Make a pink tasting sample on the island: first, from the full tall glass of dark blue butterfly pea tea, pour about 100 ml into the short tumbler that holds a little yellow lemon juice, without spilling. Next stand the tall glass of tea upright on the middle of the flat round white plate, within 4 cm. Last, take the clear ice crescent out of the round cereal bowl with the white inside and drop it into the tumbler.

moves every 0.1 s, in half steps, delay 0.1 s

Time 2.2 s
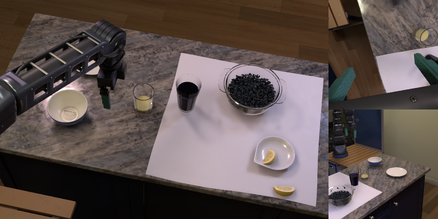C555 R469798472500600500520500598110e394719374

hold
R506504501
R514512503501502502500
R529526509506506508500
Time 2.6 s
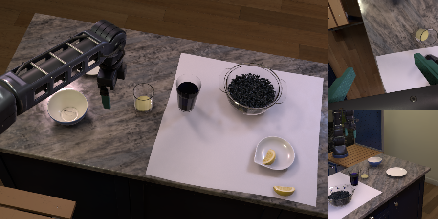C555 R470798472500600500520500598110e394719374

R542538514511512513500
R553550519518516521500
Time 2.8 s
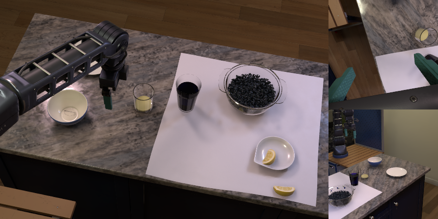C555 R471800472499600501521499598110e395720375

R560556523523520526500
R565558522526522529500
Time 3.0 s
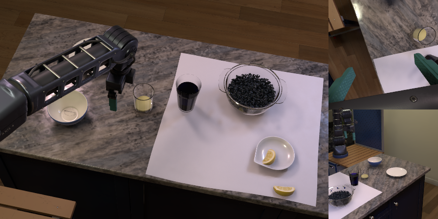C555 R475804474494600505526496597110e399721377

R566560524526524529500
R566558524526524531500
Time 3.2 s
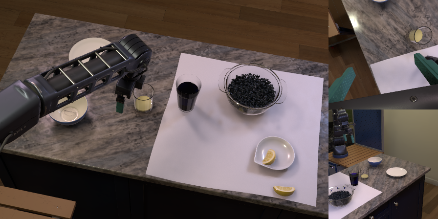C555 R481809475486598513532492594110e404722380

R566558524526524531500
R568558524528524531500
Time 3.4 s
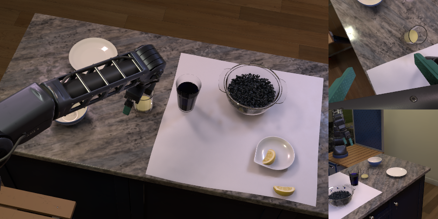C555 R486814477479595522540488591110e410725382

R566558524528526529500
R568556524528526529500
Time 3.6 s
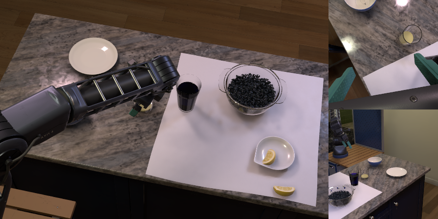C555 R492819479473591530547485587110e417727384

R568556524526524529500
R568556524526524531500
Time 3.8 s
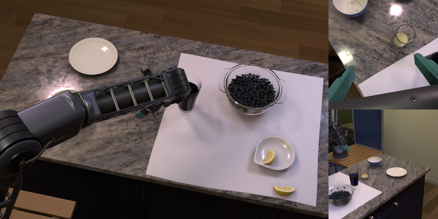C555 R498824481468586540555483582110e424730385

R568556524526524531500
R568554524528524531500
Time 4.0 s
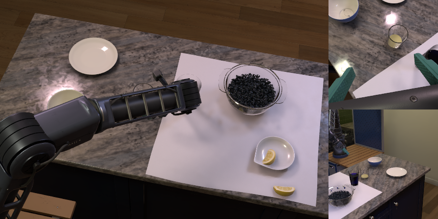C555 R504828483464580548562482576110e431734387

R570554525528524529500
R570554525528524529500
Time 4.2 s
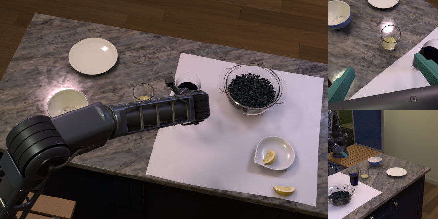C555 R509833485460572557569482570110e439738387

R570556525526526531500
R570556525526526531500e585566506
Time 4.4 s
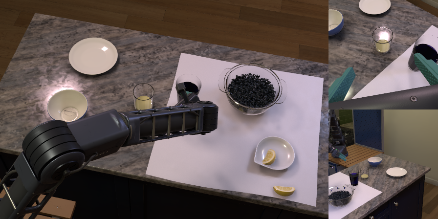C555 R515838487459564565575483564110e446743388

R567558528526524531500
R565558530528524529500
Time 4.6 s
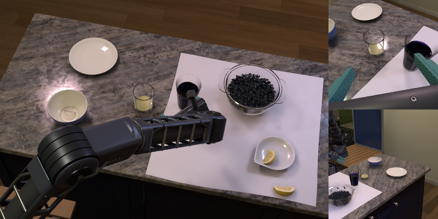C555 R521842489459555573581486557110e454749388

R564558532528524529500
R559560537528524529500
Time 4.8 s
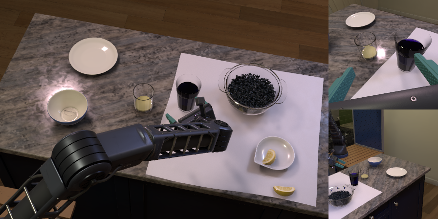C555 R527847492459545579586489550110e461755388

R554560540526524529500
R541560543521520525500
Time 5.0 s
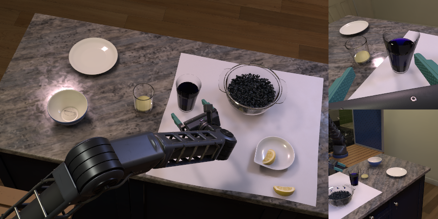C555 R532852495462535585590492543110e468761388

R529558542514516518500
R513548540510510511500
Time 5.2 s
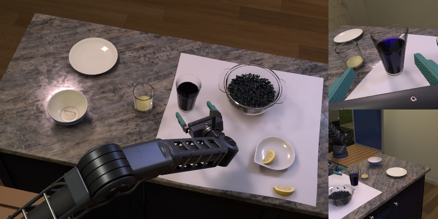C555 R537858498465526590593497537110e474768388

R505534532
R497520520
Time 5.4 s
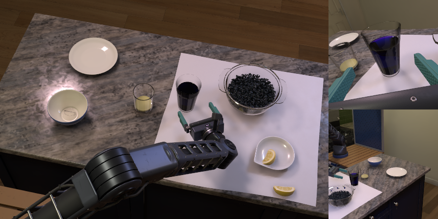C555 R538862502467522592594500534110e477773389

hold
hold
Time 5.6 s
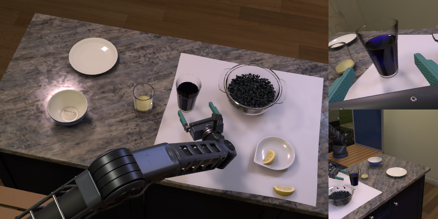C555 R538864504468521592594500533110e478775390

hold
R500500502
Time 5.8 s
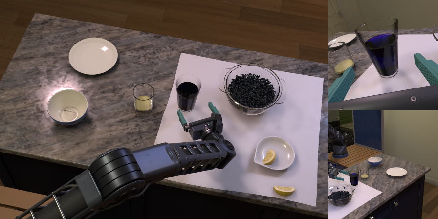C555 R538865504468521592594500533110e479776390

R495504511
R492508525
R485514546
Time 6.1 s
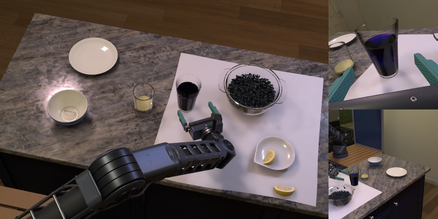C555 R538865505468521592594500533110e479776390

R479518563e497520540
R474518576
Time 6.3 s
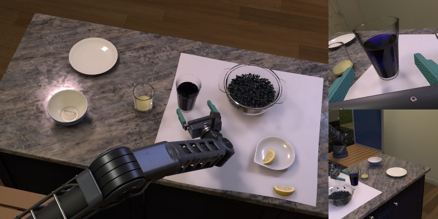C555 R537866508468521592594500533110e479777392

R473514578
R475510570
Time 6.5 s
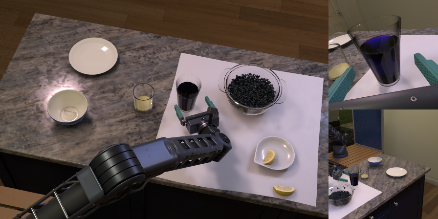C555 R535868514468521592594500533110e478779396

R480506559
R484502543
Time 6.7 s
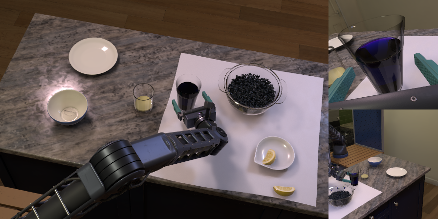C555 R533869520468521592594500533110e478781399

R489502528
hold
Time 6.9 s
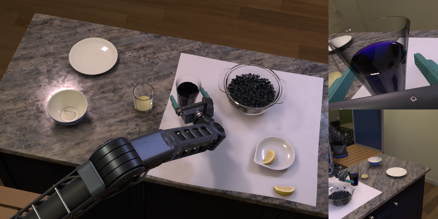C555 R532869525468521592594500533110e478782402

hold
R500500502
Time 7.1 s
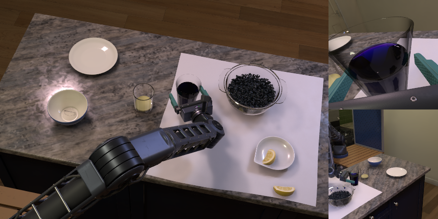C555 R531869526468521592594500533110e477782402

R500500502500500500492
hold
R500500500
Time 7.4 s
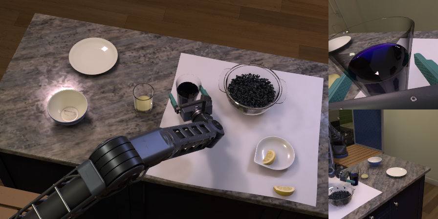C555 R531869527468521592594500533110e477782402

hold
hold
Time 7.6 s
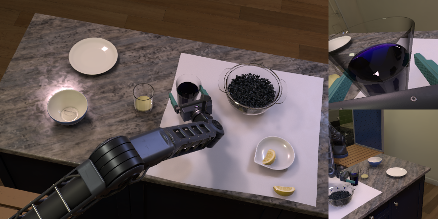C555 R531869527468521592594500533110e477782403

R500500500500500500492
hold
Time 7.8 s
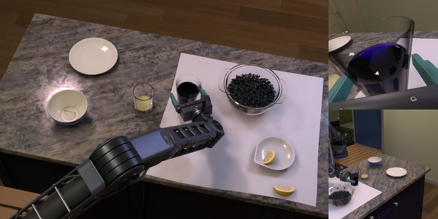C555 R531869527468521592594500533102e478782402

R500498500500500500492
hold
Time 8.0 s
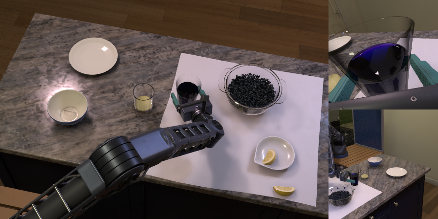C555 R531870527468521592594500533094e478782402

R500498500500500500492
hold
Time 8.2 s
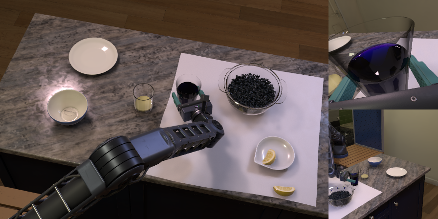C555 R531869527468521592594500533086e477782402

R500500500500500500492
hold
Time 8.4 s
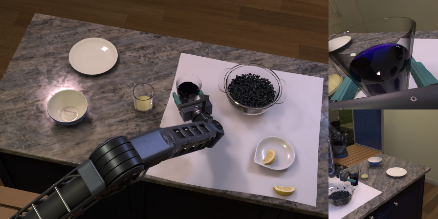C555 R531869527468521592594500533081e477782402

hold
hold
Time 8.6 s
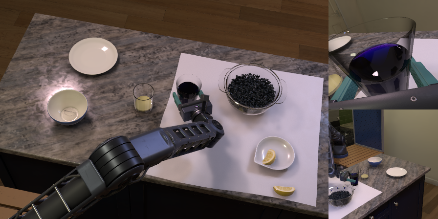C555 R531869527468521592594500533081e477782402

hold
R500494500
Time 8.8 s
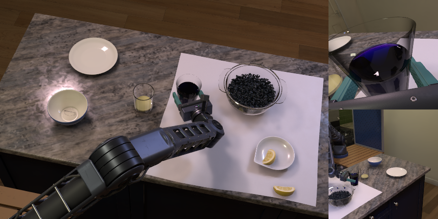C555 R531869527468521592594500533081e477782402

R500486500
R498470501
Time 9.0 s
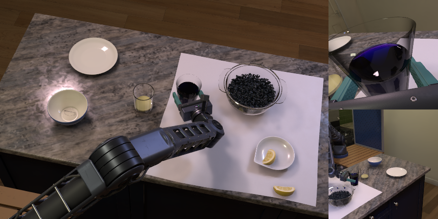C555 R531869527468521592594500533081e477782402

R495454505500498500500
R480442514503494497500
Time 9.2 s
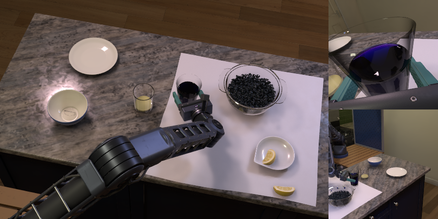C555 R531868527468521592594500533080e477781402

R467438525504488491500
R452452536510486482500e475480517
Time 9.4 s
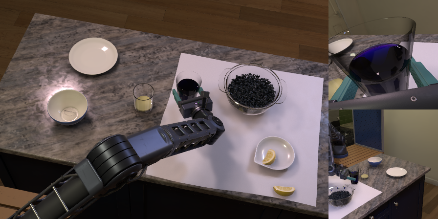C555 R530864527467521592594500534080e476779402

R450472539512486474500
R452494538515486471500
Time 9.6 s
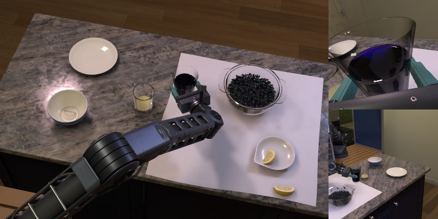C555 R526859530464521591592495538080e474777403

R455500534513488472500
R462506530509490478500
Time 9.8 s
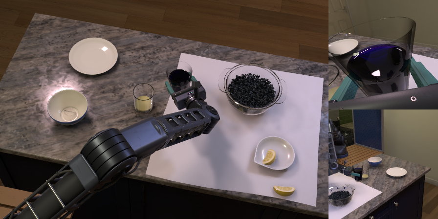C555 R522858534462520590590485541080e472777405

R465508525508494483500
R473506520504496491500
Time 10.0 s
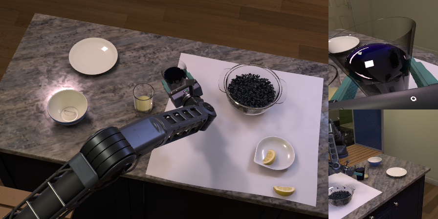C555 R518859536461520590587477543080e472777406

R480504516
hold
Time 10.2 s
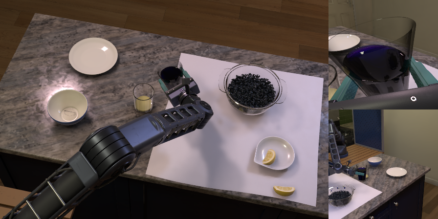C555 R516860538460520590586473544080e471778407

hold
hold
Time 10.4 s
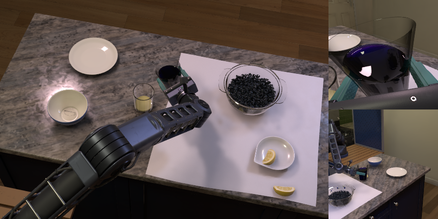C555 R515860540460520589585473544080e471778408

hold
R499498498503500495500
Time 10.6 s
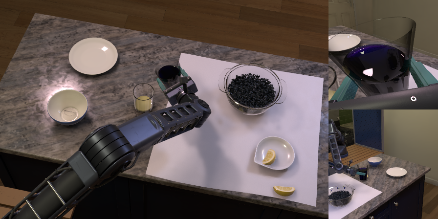C555 R515860540460520589585473544080e471778408

R497500497507500489500
R495502497510500484500
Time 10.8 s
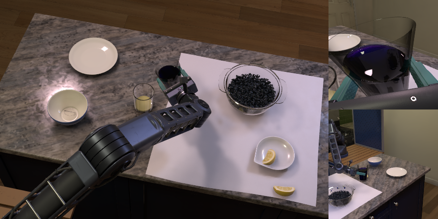C555 R515860540460520589585472544080e471778408

R493504496511500480500
R491504496514500475500
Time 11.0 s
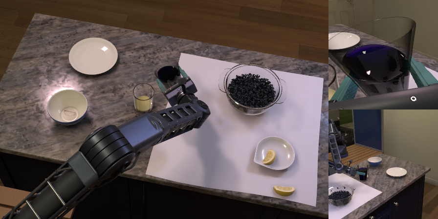C555 R514861539461520590584468544080e471777407

R491502494515500471500
R491502494516500469500
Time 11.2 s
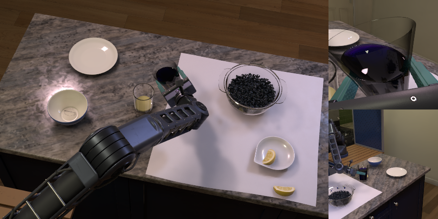C555 R514861539462519591582460542080e471777407

R491500494515500471500
R491498494515500473500
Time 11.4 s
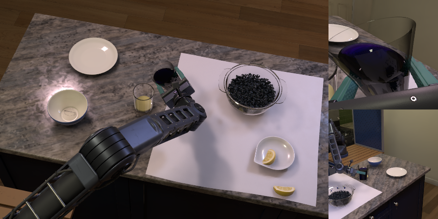C555 R513862539464518592578451540080e472776406

R493496496513500479500
R495496497510500482500
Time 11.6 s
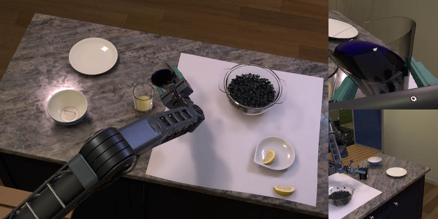C555 R512862538466517592573443538080e472776405

R496494499507500487500
R498494500505500489500
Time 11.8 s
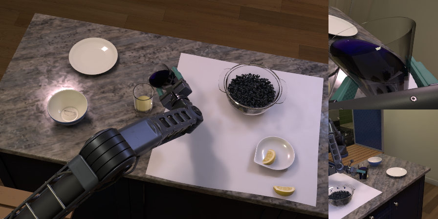C555 R512862538467516593570438536080e472776404

R500494500505500489500
R502494500507498489500
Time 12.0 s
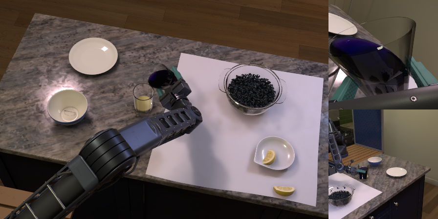C555 R511861538467516593567435535080e472775404

R502494500506500491500e497500503
R502494500506500491500
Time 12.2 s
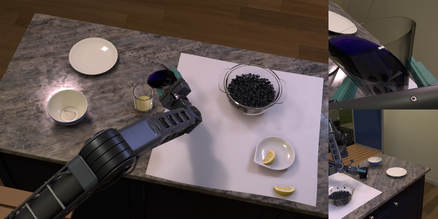C555 R512861538468516593565432534080e472775403

R502494500504500491500
R502494500504500491500
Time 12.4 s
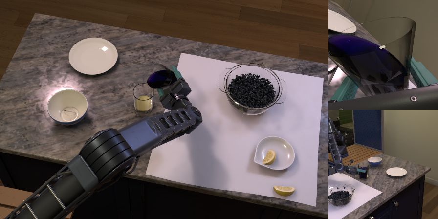C555 R512861538468515594563430533080e472775404

R502494500504500491500
R500492500506500491500
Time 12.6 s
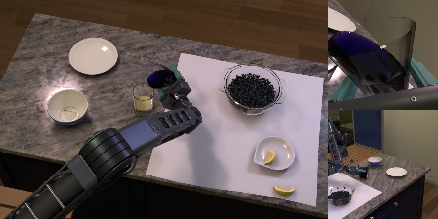C555 R512861538468515594561428532080e472775404

R500492500507500489500
R500492500506500491500
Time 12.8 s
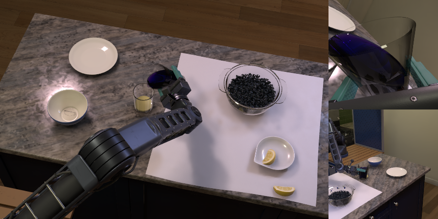C555 R512860538469514594559426531080e472775404

R502494500504500491500
R502492500504500491500
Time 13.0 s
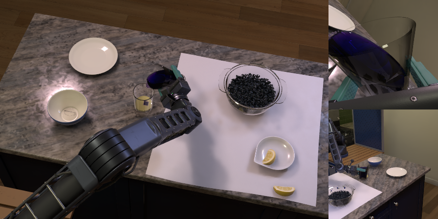C555 R512860538469513594557423530080e472775403

R502492500504500491500
R502492500507500489500
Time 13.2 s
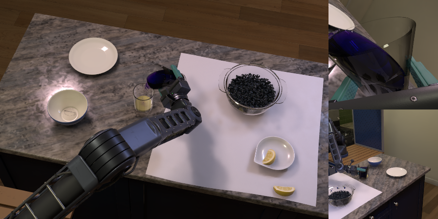C555 R512860538469513594555422529080e472775403

R500492500506500491500
R500492500506500491500
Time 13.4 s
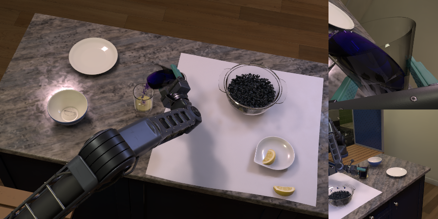C555 R512859538470513594553420528080e472775403

R500492500506500491500
R500492500504500491500
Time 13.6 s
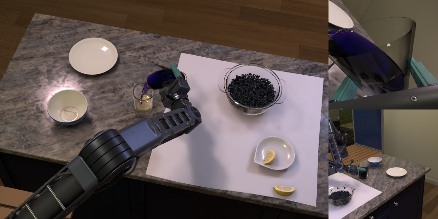C555 R512859538470512595551418526080e472775403

R500492498505500489500
R500492500504500491500
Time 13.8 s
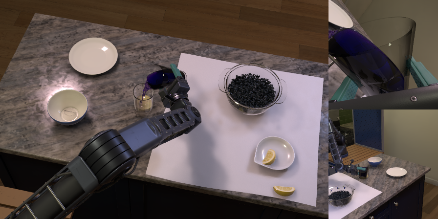C555 R512858539470511595548416525080e472775403

R500492500506500491500
R500492500506500491500
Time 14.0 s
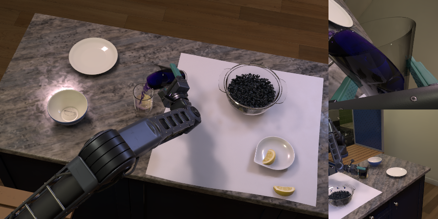C555 R512858538471511595546414524080e472774402

hold
R500494498503500495500
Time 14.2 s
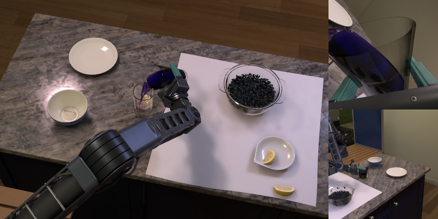C555 R512858539471510595544413523080e472774402

hold
hold
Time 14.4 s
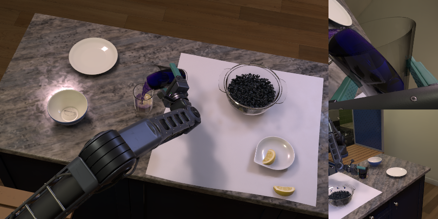C555 R513857538471510595542412522080e472774402

hold
hold
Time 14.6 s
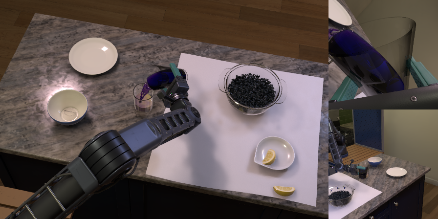C555 R513857538471510595542412522080e472774402

hold
hold
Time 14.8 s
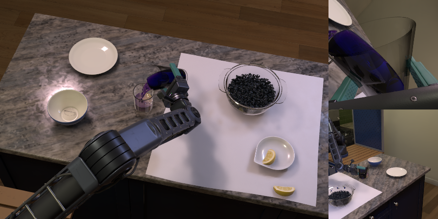C555 R513857538471510595542412522080e472774402

hold
R500498500500500502500
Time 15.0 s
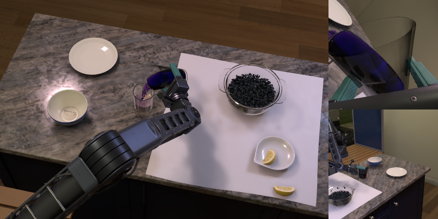C555 R513857538471510595542412522080e472774402

R500500500497500505500
R500504500493500513500
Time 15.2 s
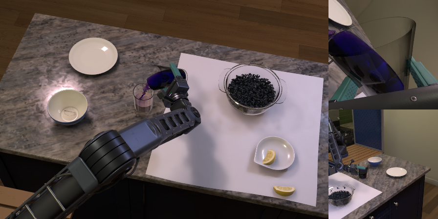C555 R513857538471510595542412522080e472774402

R498508500490500518500
R498512500486500525500
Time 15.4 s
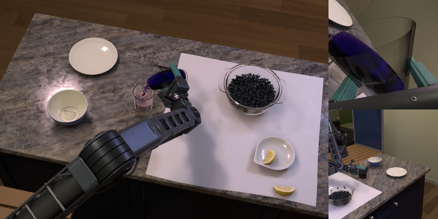C555 R513858538471510595544413523080e472774402

R496514499485500529500
R497514497482500533500
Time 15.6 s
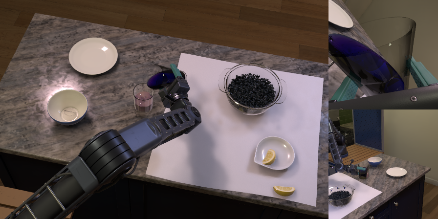C555 R512859538470512595550417526080e472775403

R495512497481500535500
R497508497481500535500
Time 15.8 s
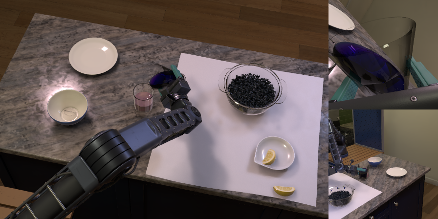C555 R512860538469514594558424530080e472775403

R500506500481500535500
R505502503481500535500
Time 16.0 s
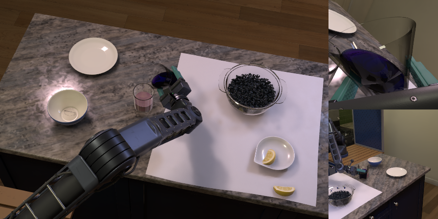C555 R512861538467515593565433534080e472775404

R507498504481500535500
R509494506481500535500
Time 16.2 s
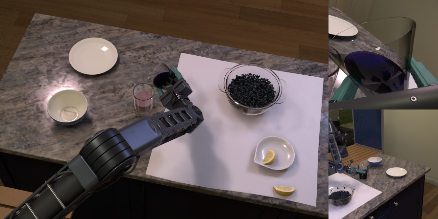C555 R512862538466517592572442538080e472776404

R511492505481500535500
R511492505484500531500e496506518
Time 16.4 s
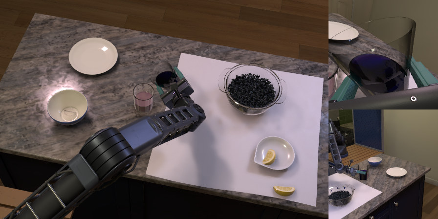C555 R513862539464518591578452541080e472776405

R509490504486500525500e494506515
R505492503490500518500
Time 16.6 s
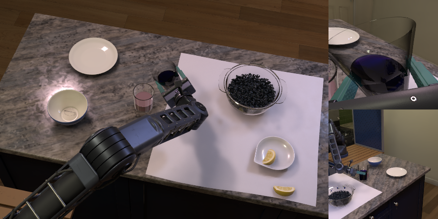C555 R514861539462519590582462543080e472777407

R503494503493500513500
R502496500
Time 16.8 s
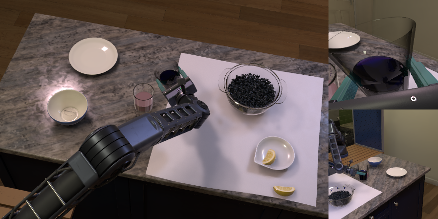C555 R514861539460520590584469544080e471777408

hold
hold
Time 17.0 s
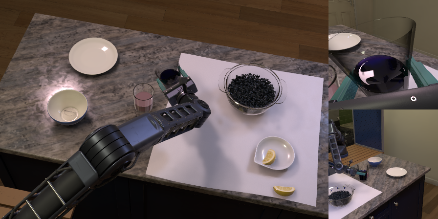C555 R515861539460520589585472545080e471778408

R503490503
R503484507500500502500
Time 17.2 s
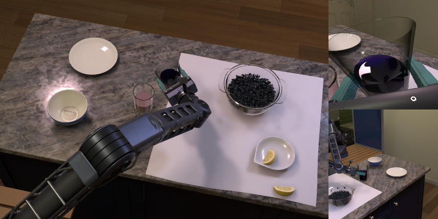C555 R515860540460520589585472545080e471778408

R495476519496500507500
R482472533492500515500
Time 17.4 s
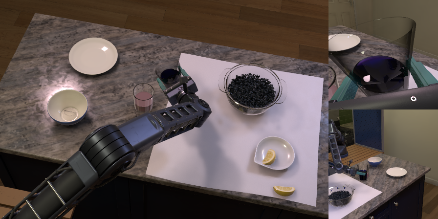C555 R515860540460520589585472545080e471778408

R463476545489502522500
R449482552485502529500
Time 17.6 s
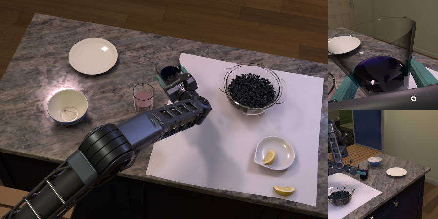C555 R514858542459520589586476545080e470778409

R430490561484504531500
R417494571485504529500
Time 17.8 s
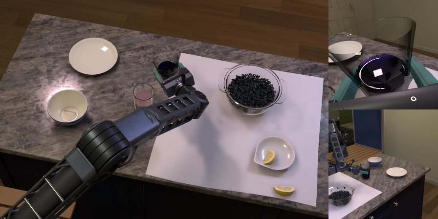C555 R510856546458521588588485545080e469777412

R406498576e461494544
R397498578496504509500
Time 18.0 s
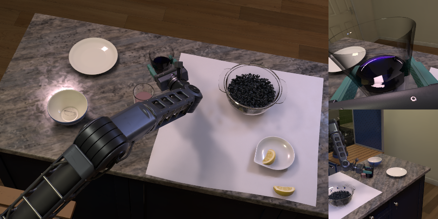C555 R504856552457521588589495545080e466777415

R392498575500506502500
R388498572
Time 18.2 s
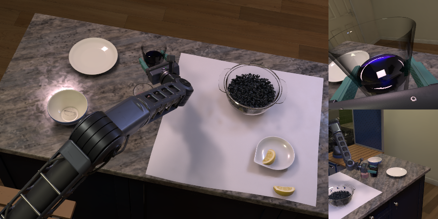C555 R496856559457521588590499544080e463777419

R386498565500506500500
R383500561e456484531
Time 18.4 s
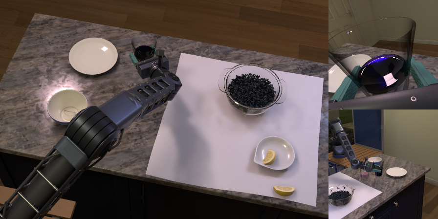C555 R486856566459521589591500542080e460775421

R378498553500506500500
R376500547500506500500
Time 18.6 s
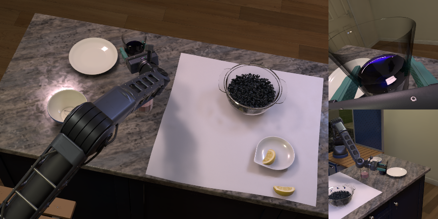C555 R477856571460521589591500541080e457774424

R377498541
R379500535500504500500
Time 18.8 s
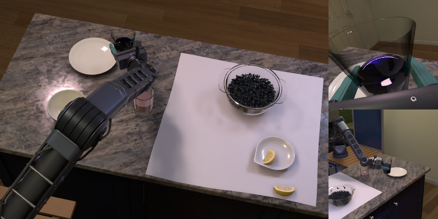C555 R466856576462521590592500539080e453773426

R388504531e462488522
R397510527e465492525
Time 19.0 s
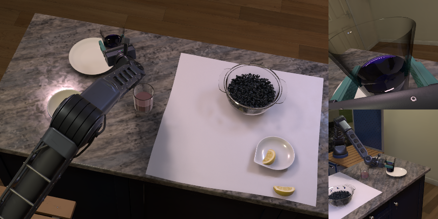C555 R456856579463521590592500538080e450771428

R412520522
R432526517
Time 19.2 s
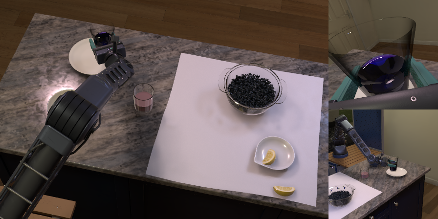C555 R447857582463521591593500538080e447770430

R452532511
R472534506
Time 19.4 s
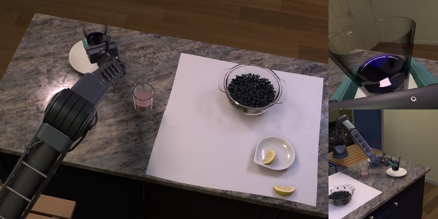C555 R440859584463521591593500538080e445771432

R485528503
R496520501
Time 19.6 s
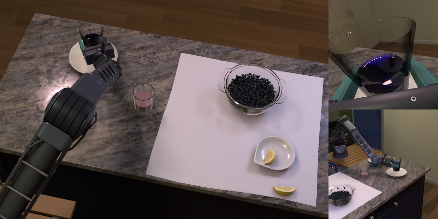C555 R437863584463521591593500538080e445773434

R498510500
hold
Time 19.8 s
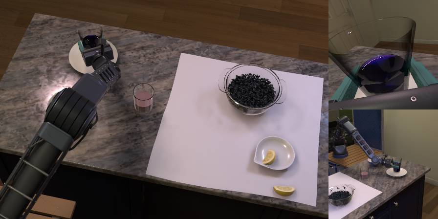C555 R437865584463521591593500538080e445774434

hold
hold
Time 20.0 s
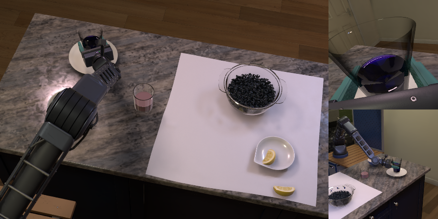C555 R437866584463521591593500538080e445774435

R500498500
R500502500
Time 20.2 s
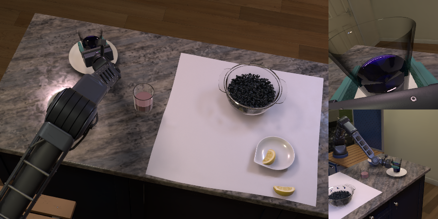C555 R437866584463521591593500538080e445774435

R500506500
R500508500
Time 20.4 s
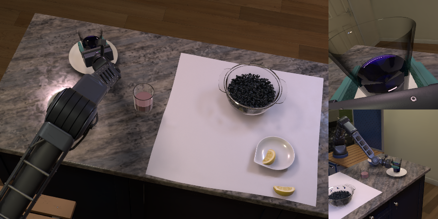C555 R437866585463521591593500538080e445774435

R500508500
R500508500
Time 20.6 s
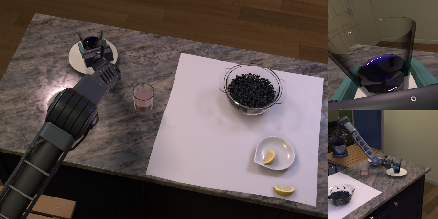C555 R437867585463521591593500538080e446775435

R500506498
R500506498
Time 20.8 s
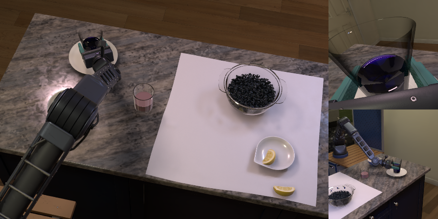C555 R437868585463521591593500538080e446776435

R500506498
R500498500
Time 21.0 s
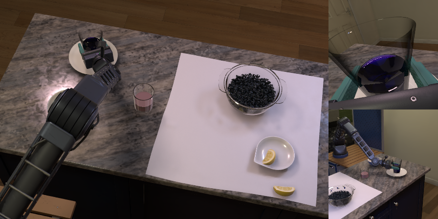C555 R437868585463521591593499538080e446776435

hold
hold
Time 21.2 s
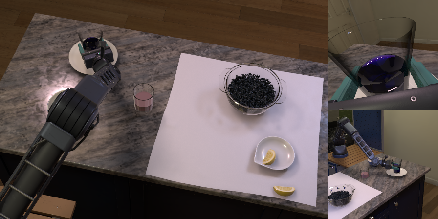C555 R437868585463521591593500538080e446776435

hold
hold
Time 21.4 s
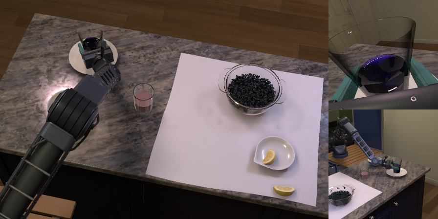C555 R437868585463521591593500538080e446776435

hold
R500500500500500500530
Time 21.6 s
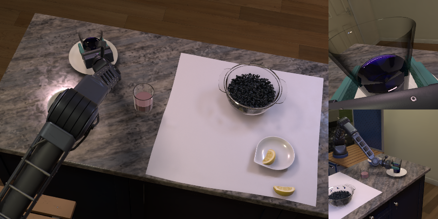C555 R437868585463521591593500538080e446776435

hold
hold
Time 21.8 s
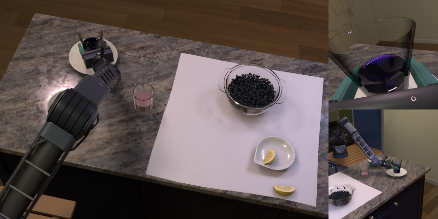C555 R437868585463521591593500538080e446776435

hold
hold
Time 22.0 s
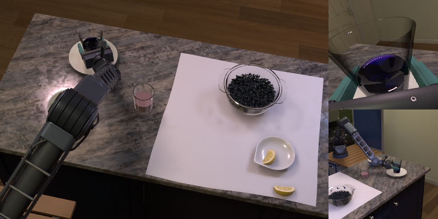C555 R437868585463521591593500538095e446776435

hold
hold
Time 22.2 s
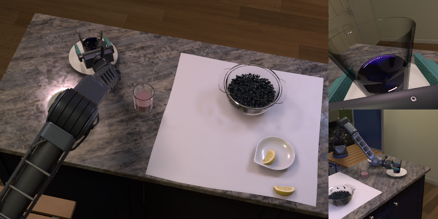C555 R437868585463521591593500538110e446776435

hold
R505496489500500502500
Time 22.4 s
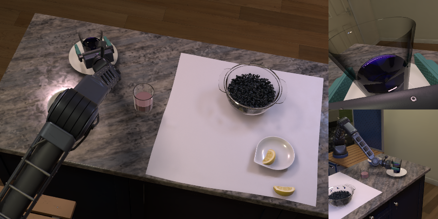C555 R437868585463521591593500538110e446776435

R510490474
R523480448498500501500
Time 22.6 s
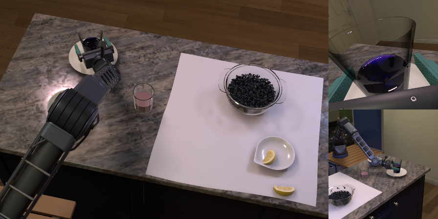C555 R437868584463521591593500538110e446776435

R530472427496498499500
R533472413489492495500
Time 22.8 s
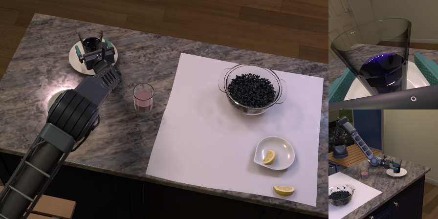C555 R438866581463521591593500538110e447774433

R527474412480482489500
R517480420473476485500
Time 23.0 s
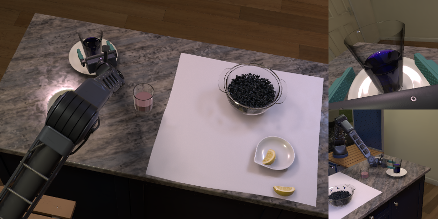C555 R441864574462523590592501539110e447769428

R505486429467472482500
R495490435465470481500
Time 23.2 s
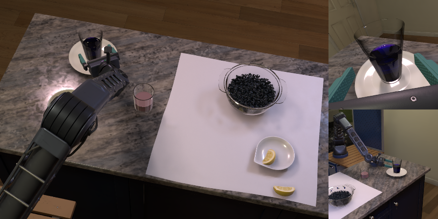C555 R443862567458530585590500544110e446763423

R488492438466470480500
R484494439468470478500
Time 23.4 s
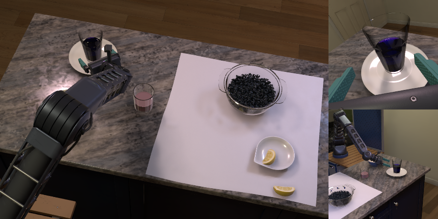C555 R442861561453540578586500552110e442759421

R482496438469470476500
R477496439469470474500
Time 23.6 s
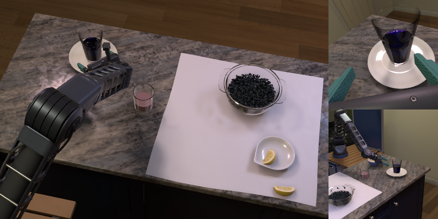C555 R441861556449550570581500559110e437755421

R477496439472470473492
R476496439472472471500e430464502
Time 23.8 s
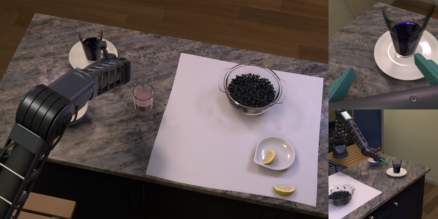C555 R440860550447560561576500565110e432752421

R476496439474472471500e432466502
R473496440474472469500
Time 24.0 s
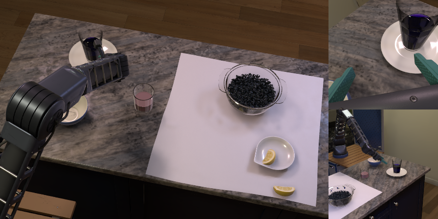C555 R438860545448568551570500571110e427749421

R475496441474470469492
R475496443477470468500
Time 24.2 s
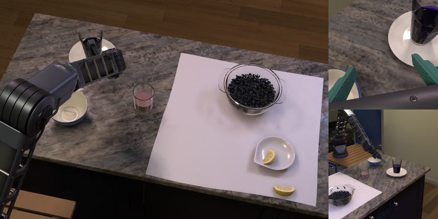C555 R436860540450576542564500577102e421746420

R477494443477470468492
R475494443479470466500
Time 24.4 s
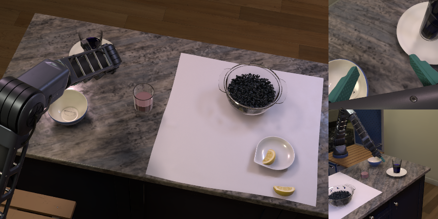C555 R433859535454583532557500582094e416744420

R477492443481470467492
R477494443484470465500
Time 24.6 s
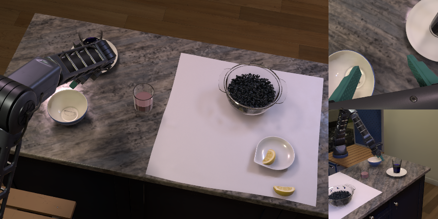C555 R431859530460588523550500586086e411741419

R479494443484472463492
R480494444486472464500
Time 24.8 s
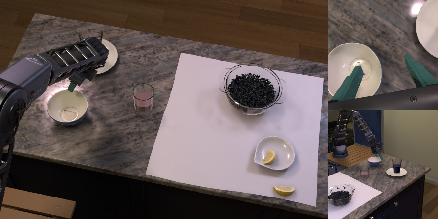C555 R429858525467593516543500590078e406739418

R480496444486472464492
R480500444488472464500
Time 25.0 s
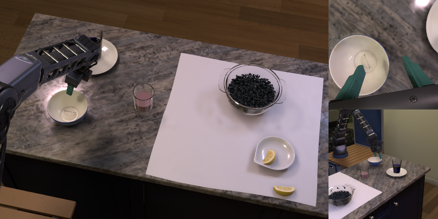C555 R428858521476597510535500594070e401736416

R480504446490472465492
R478516447493478470500
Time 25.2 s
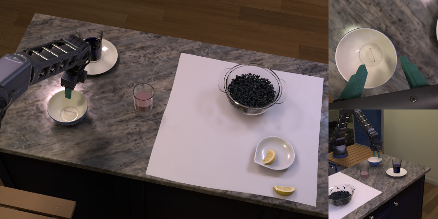C555 R426858516485599504527500596062e397734414

R481526452495484478492
R484534465497490487500
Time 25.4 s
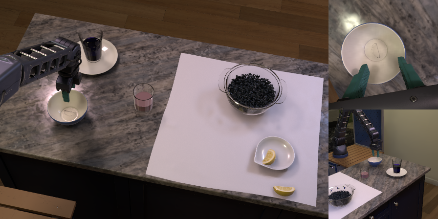C555 R424858511495600501520500598054e392732411

R490530481499496494492
hold
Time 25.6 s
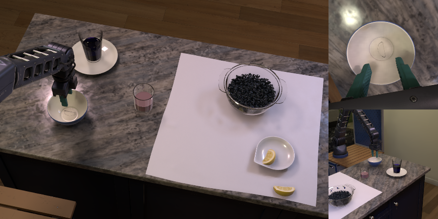C555 R423861508499600500516500599046e390731410

R498508500500500500500
hold
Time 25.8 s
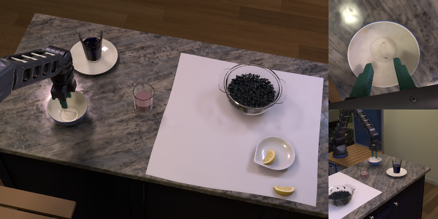C555 R422864507500600500516500599038e390731411

hold
R500500500
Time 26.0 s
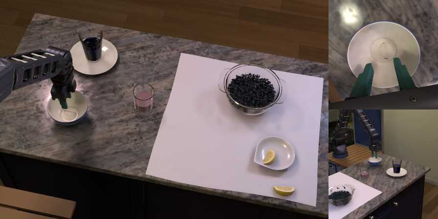C555 R422864507500600500516500599038e390731411

R500502500500500500497
R500512500500500500497
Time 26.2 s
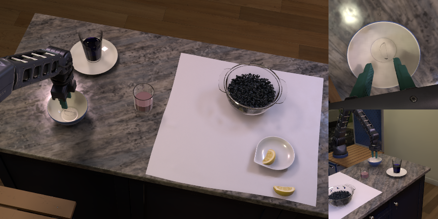C555 R422864507500600500516500599038e390731411

R500526500500502500500
R502546500500504500500
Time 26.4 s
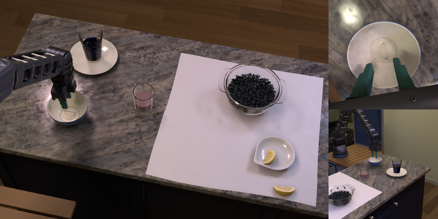C555 R422864507500600500516500599035e390732411

R502564500500506500500
R502572500500506500500
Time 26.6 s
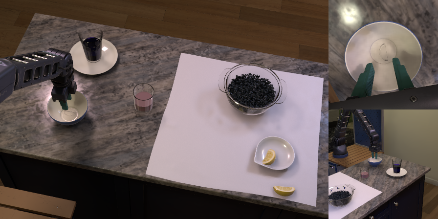C555 R422867507500600500517500599035e390732413

R500568500
R500556500
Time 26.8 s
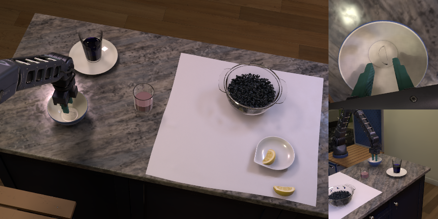C555 R422873507500600500518500598035e391735416

R500544500
R500530500
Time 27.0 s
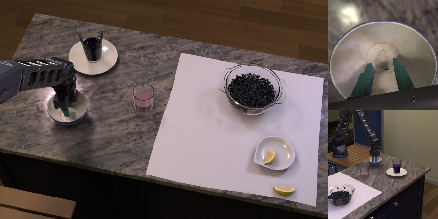C555 R422879507500600500519500598035e392736419

R500520500
R500510500
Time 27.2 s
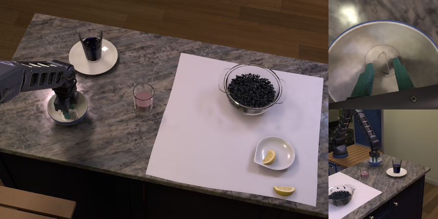C555 R422882507500600500519500598035e393738421

hold
hold
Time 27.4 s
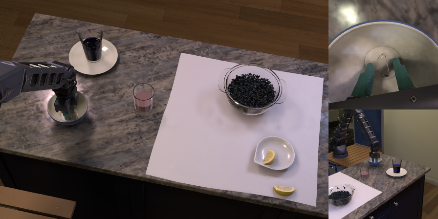C555 R422883507500600500519500598035e393738421

R500500500500500500497
hold
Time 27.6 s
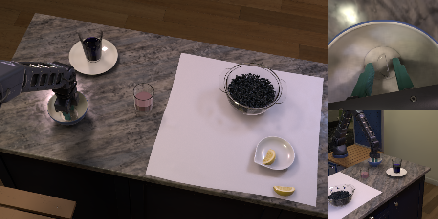C555 R422883507500600500519500598035e393738421

hold
hold
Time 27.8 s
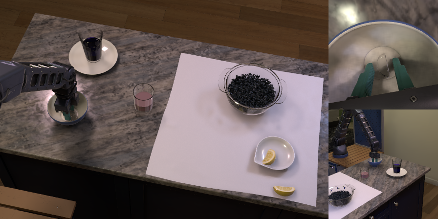C555 R422883507500600500519500598035e393738421

hold
R500498500500500500497
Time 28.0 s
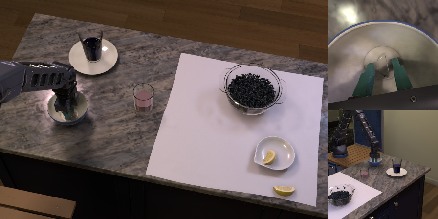C555 R422883507500600500519500598032e393738421

hold
R500498500500500500497
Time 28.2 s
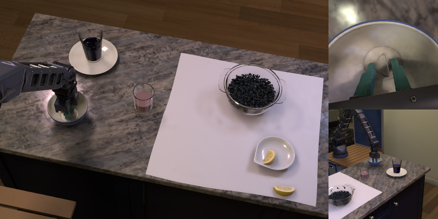C555 R422883507500600500519500598029e393738421

hold
R500500500500500500497
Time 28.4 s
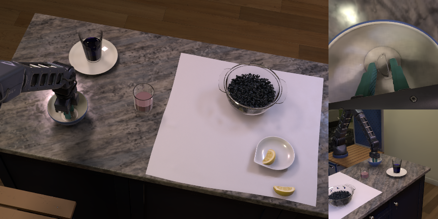C555 R422883507500600500519500598026e393738421

hold
R500500500500500500497
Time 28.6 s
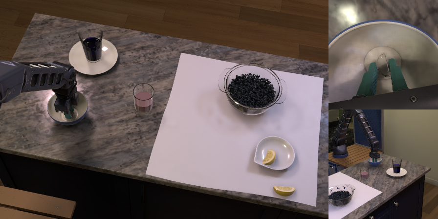C555 R422883507500600500519500598023e393738421

hold
R500500500500500500497
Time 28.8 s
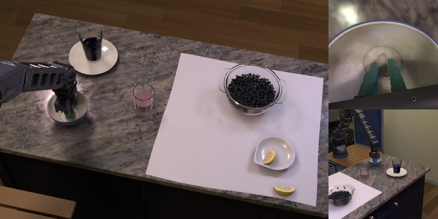C555 R422883507500600500519500598020e393738421

hold
R500500500500500500497
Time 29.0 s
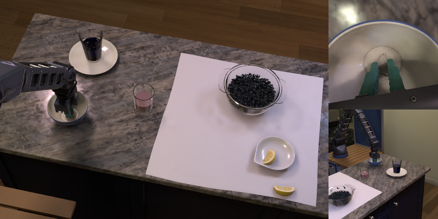C555 R422883507500600500519500598017e393738421

hold
hold
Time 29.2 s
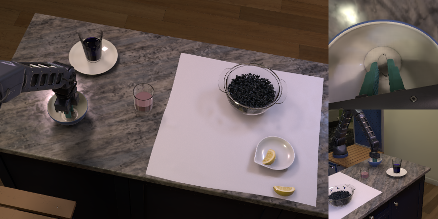C555 R422883507500600500519500598017e393738421

R498500500500500500497
hold
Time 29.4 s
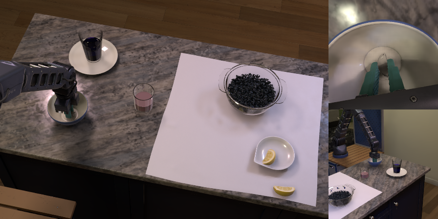C555 R422883507500600500519500598017e393738421

hold
hold
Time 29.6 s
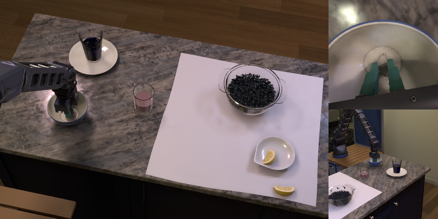C555 R422883507500600500519500598017e393738421

R500488500
R500470500
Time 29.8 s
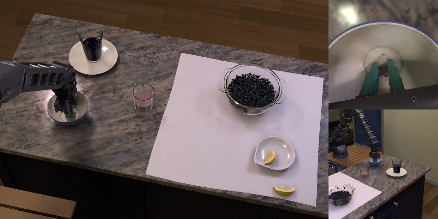C555 R422883507500600500519500598017e393738421

R500440500
R502412500
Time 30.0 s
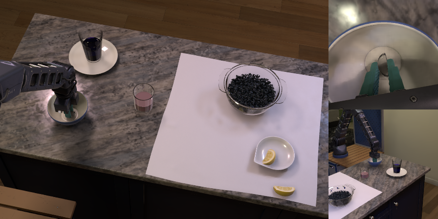C555 R422882507500600500519500598017e393737420

R510388502
R521376505e485468443
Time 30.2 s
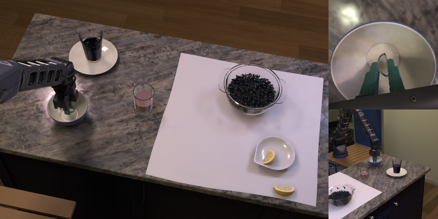C555 R422875507500600500519500598017e392735417

R549384510
R577402514
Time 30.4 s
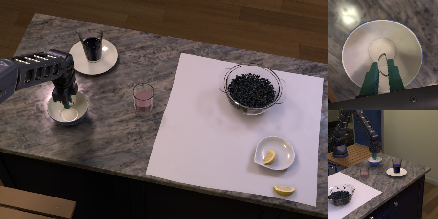C555 R424865507500600500519500598017e391732412

R606434521
R624462525
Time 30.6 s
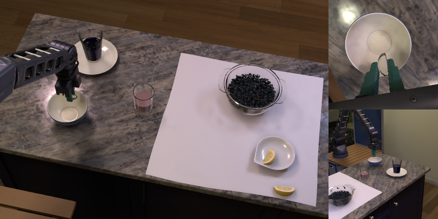C555 R429856508500600500519500598017e391731409

R631486527
R636496526
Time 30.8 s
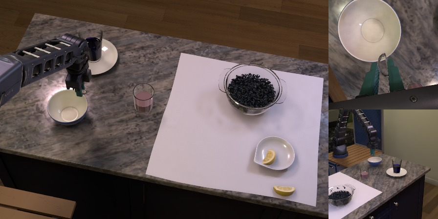C555 R439852510500600500519500598017e394732410

R635500528
R637500529
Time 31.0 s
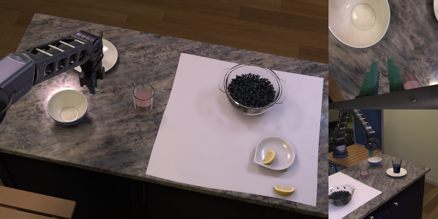C555 R450851513500600500519500598017e399735413

R635500528
R634502526
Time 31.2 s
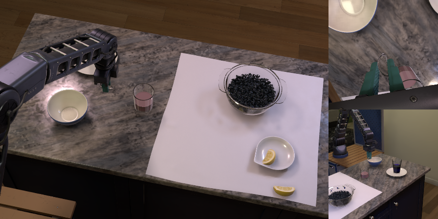C555 R462851515500600500519500598017e405738417

R624508525
R612516523
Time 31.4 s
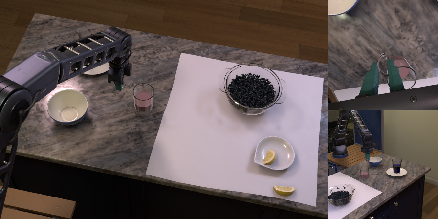C555 R473851517500600500519500598017e411742421

R586528518
R563534513
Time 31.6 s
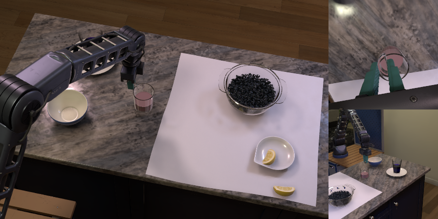C555 R483852519500600500519500598017e416746424

R535534506
R516528504e506516516
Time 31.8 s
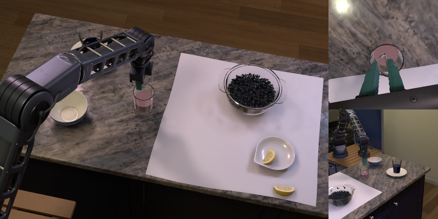C555 R489855520500600500519500598017e420750426

R506516501
hold
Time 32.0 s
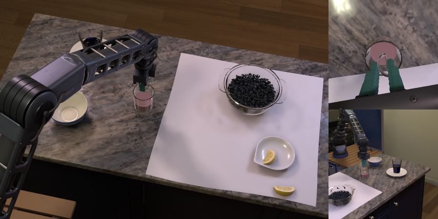C555 R491857520500600500519500598017e422752428

R500502500
hold
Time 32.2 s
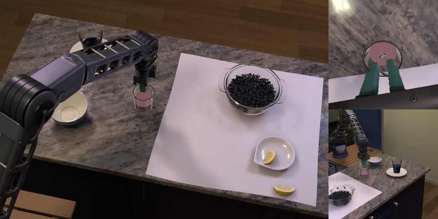C555 R492858520500600500519500598017e421752428

hold
R498510500
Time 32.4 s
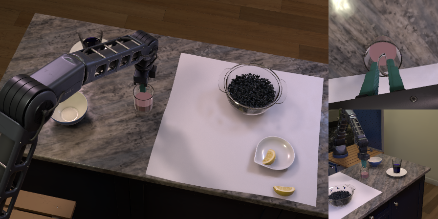C555 R492858520500600500519500598017e421752428

R498520500
R498538500
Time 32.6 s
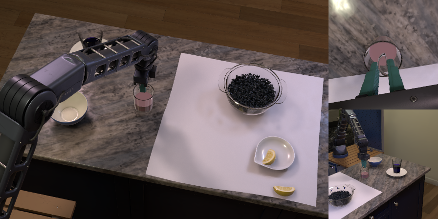C555 R492859520500600500519500598017e421752428

R500548500
R500552500
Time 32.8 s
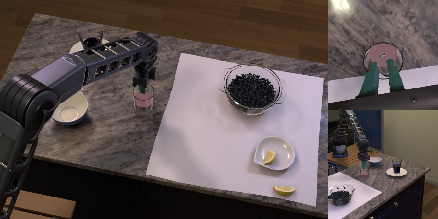C555 R491861520500600500519500598017e422753429

R500544500
R500530500
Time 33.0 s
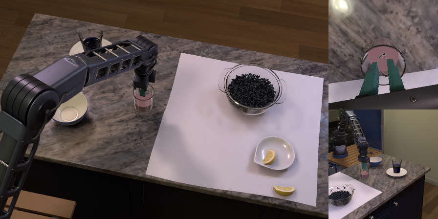C555 R491866520500600500519500598017e423754430

R500520500
hold
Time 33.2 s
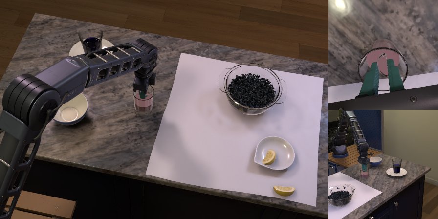C555 R491869520500600500519500598017e423755431

R500506500
hold
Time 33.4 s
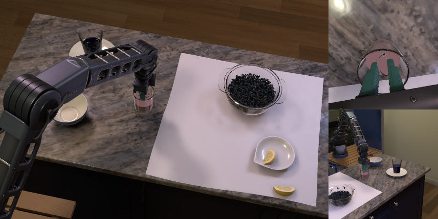C555 R491870520500600500519500598017e423756431

hold
R500500500500500500511
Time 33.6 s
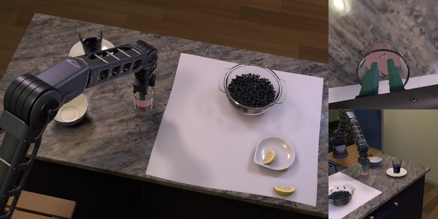C555 R492871520500600500519500598017e423756431

hold
hold
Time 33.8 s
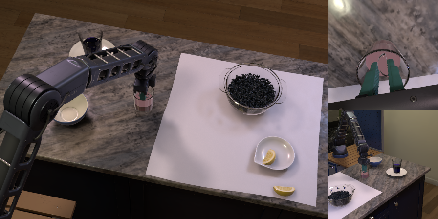C555 R492871520500600500519500598017e423756431

hold
hold
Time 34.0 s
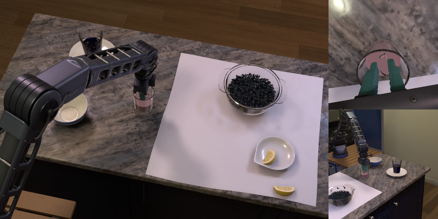C555 R492871520500600500519500598028e423756431

hold
R500494500
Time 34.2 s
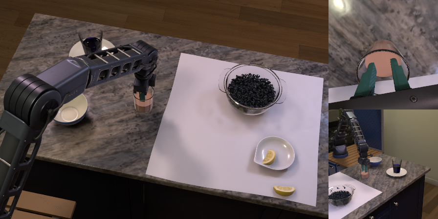C555 R492871520500600500519500598028e423756431

R500488500
R500474500
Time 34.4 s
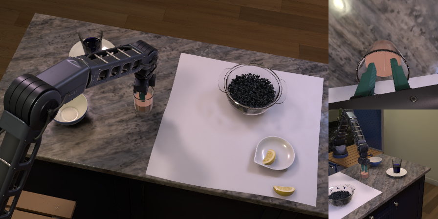C555 R492871520500600500519500598028e423756431

R500458500
R500436500500500500540
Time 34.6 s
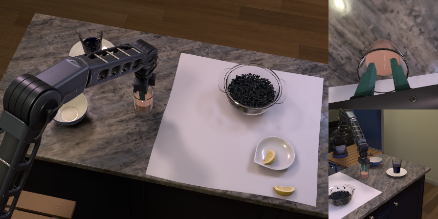C555 R492869520500600500519500598028e423755431

R500416500500500500540
R500400500500500500540
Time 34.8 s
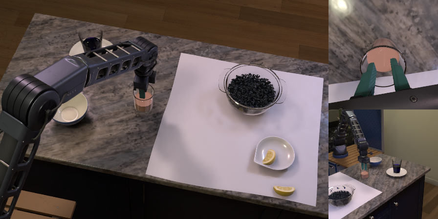C555 R492865520500600500519500598028e422754430

R500394500500500500528
R500402500
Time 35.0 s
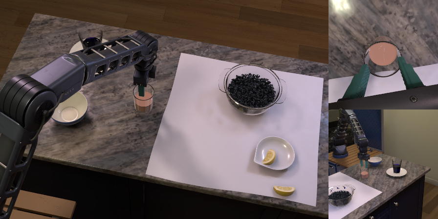C555 R492857520500600500519500598064e421751428

R500414500
R500436500
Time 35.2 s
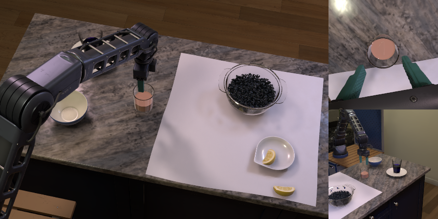C555 R492848520500600500519500598068e420749425

R500454500
R500472500
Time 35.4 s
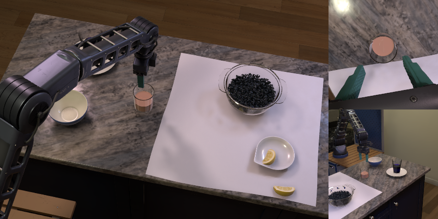C555 R492841520500600500519500598070e419748424

hold
hold
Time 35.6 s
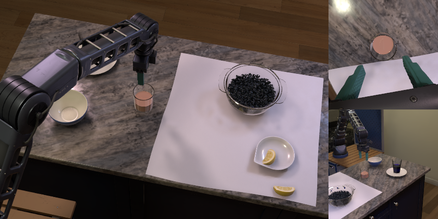C555 R492839520500600500519500598070e419747423

hold
hold
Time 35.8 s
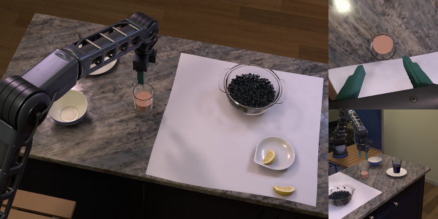C555 R492838520500600500519500598070e419747423

hold
hold
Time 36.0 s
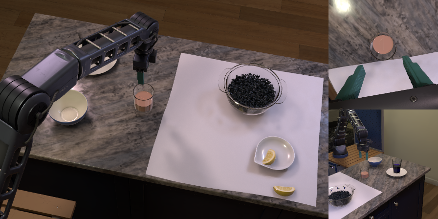C555 R492838520500600500519500598070e419747423

hold
hold
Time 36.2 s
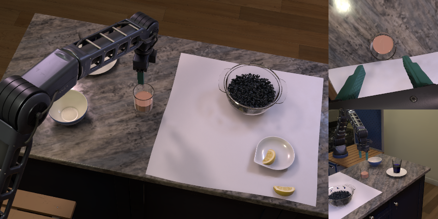C555 R492838520500600500519500598070e419747423

hold
hold
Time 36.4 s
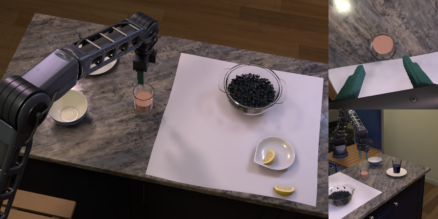C555 R492838520500600500519500598070e419747423

hold
hold
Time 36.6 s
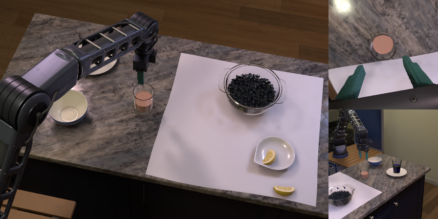C555 R492838520500600500519500598070e419747423

hold
hold
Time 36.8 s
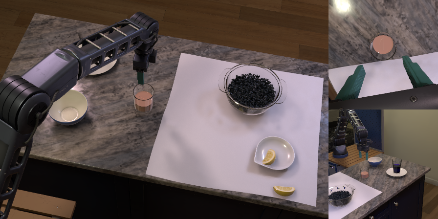C555 R492838520500600500519500598070e419747423

hold
hold
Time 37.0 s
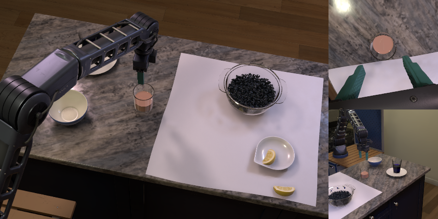C555 R492838520500600500519500598070e419747423

done
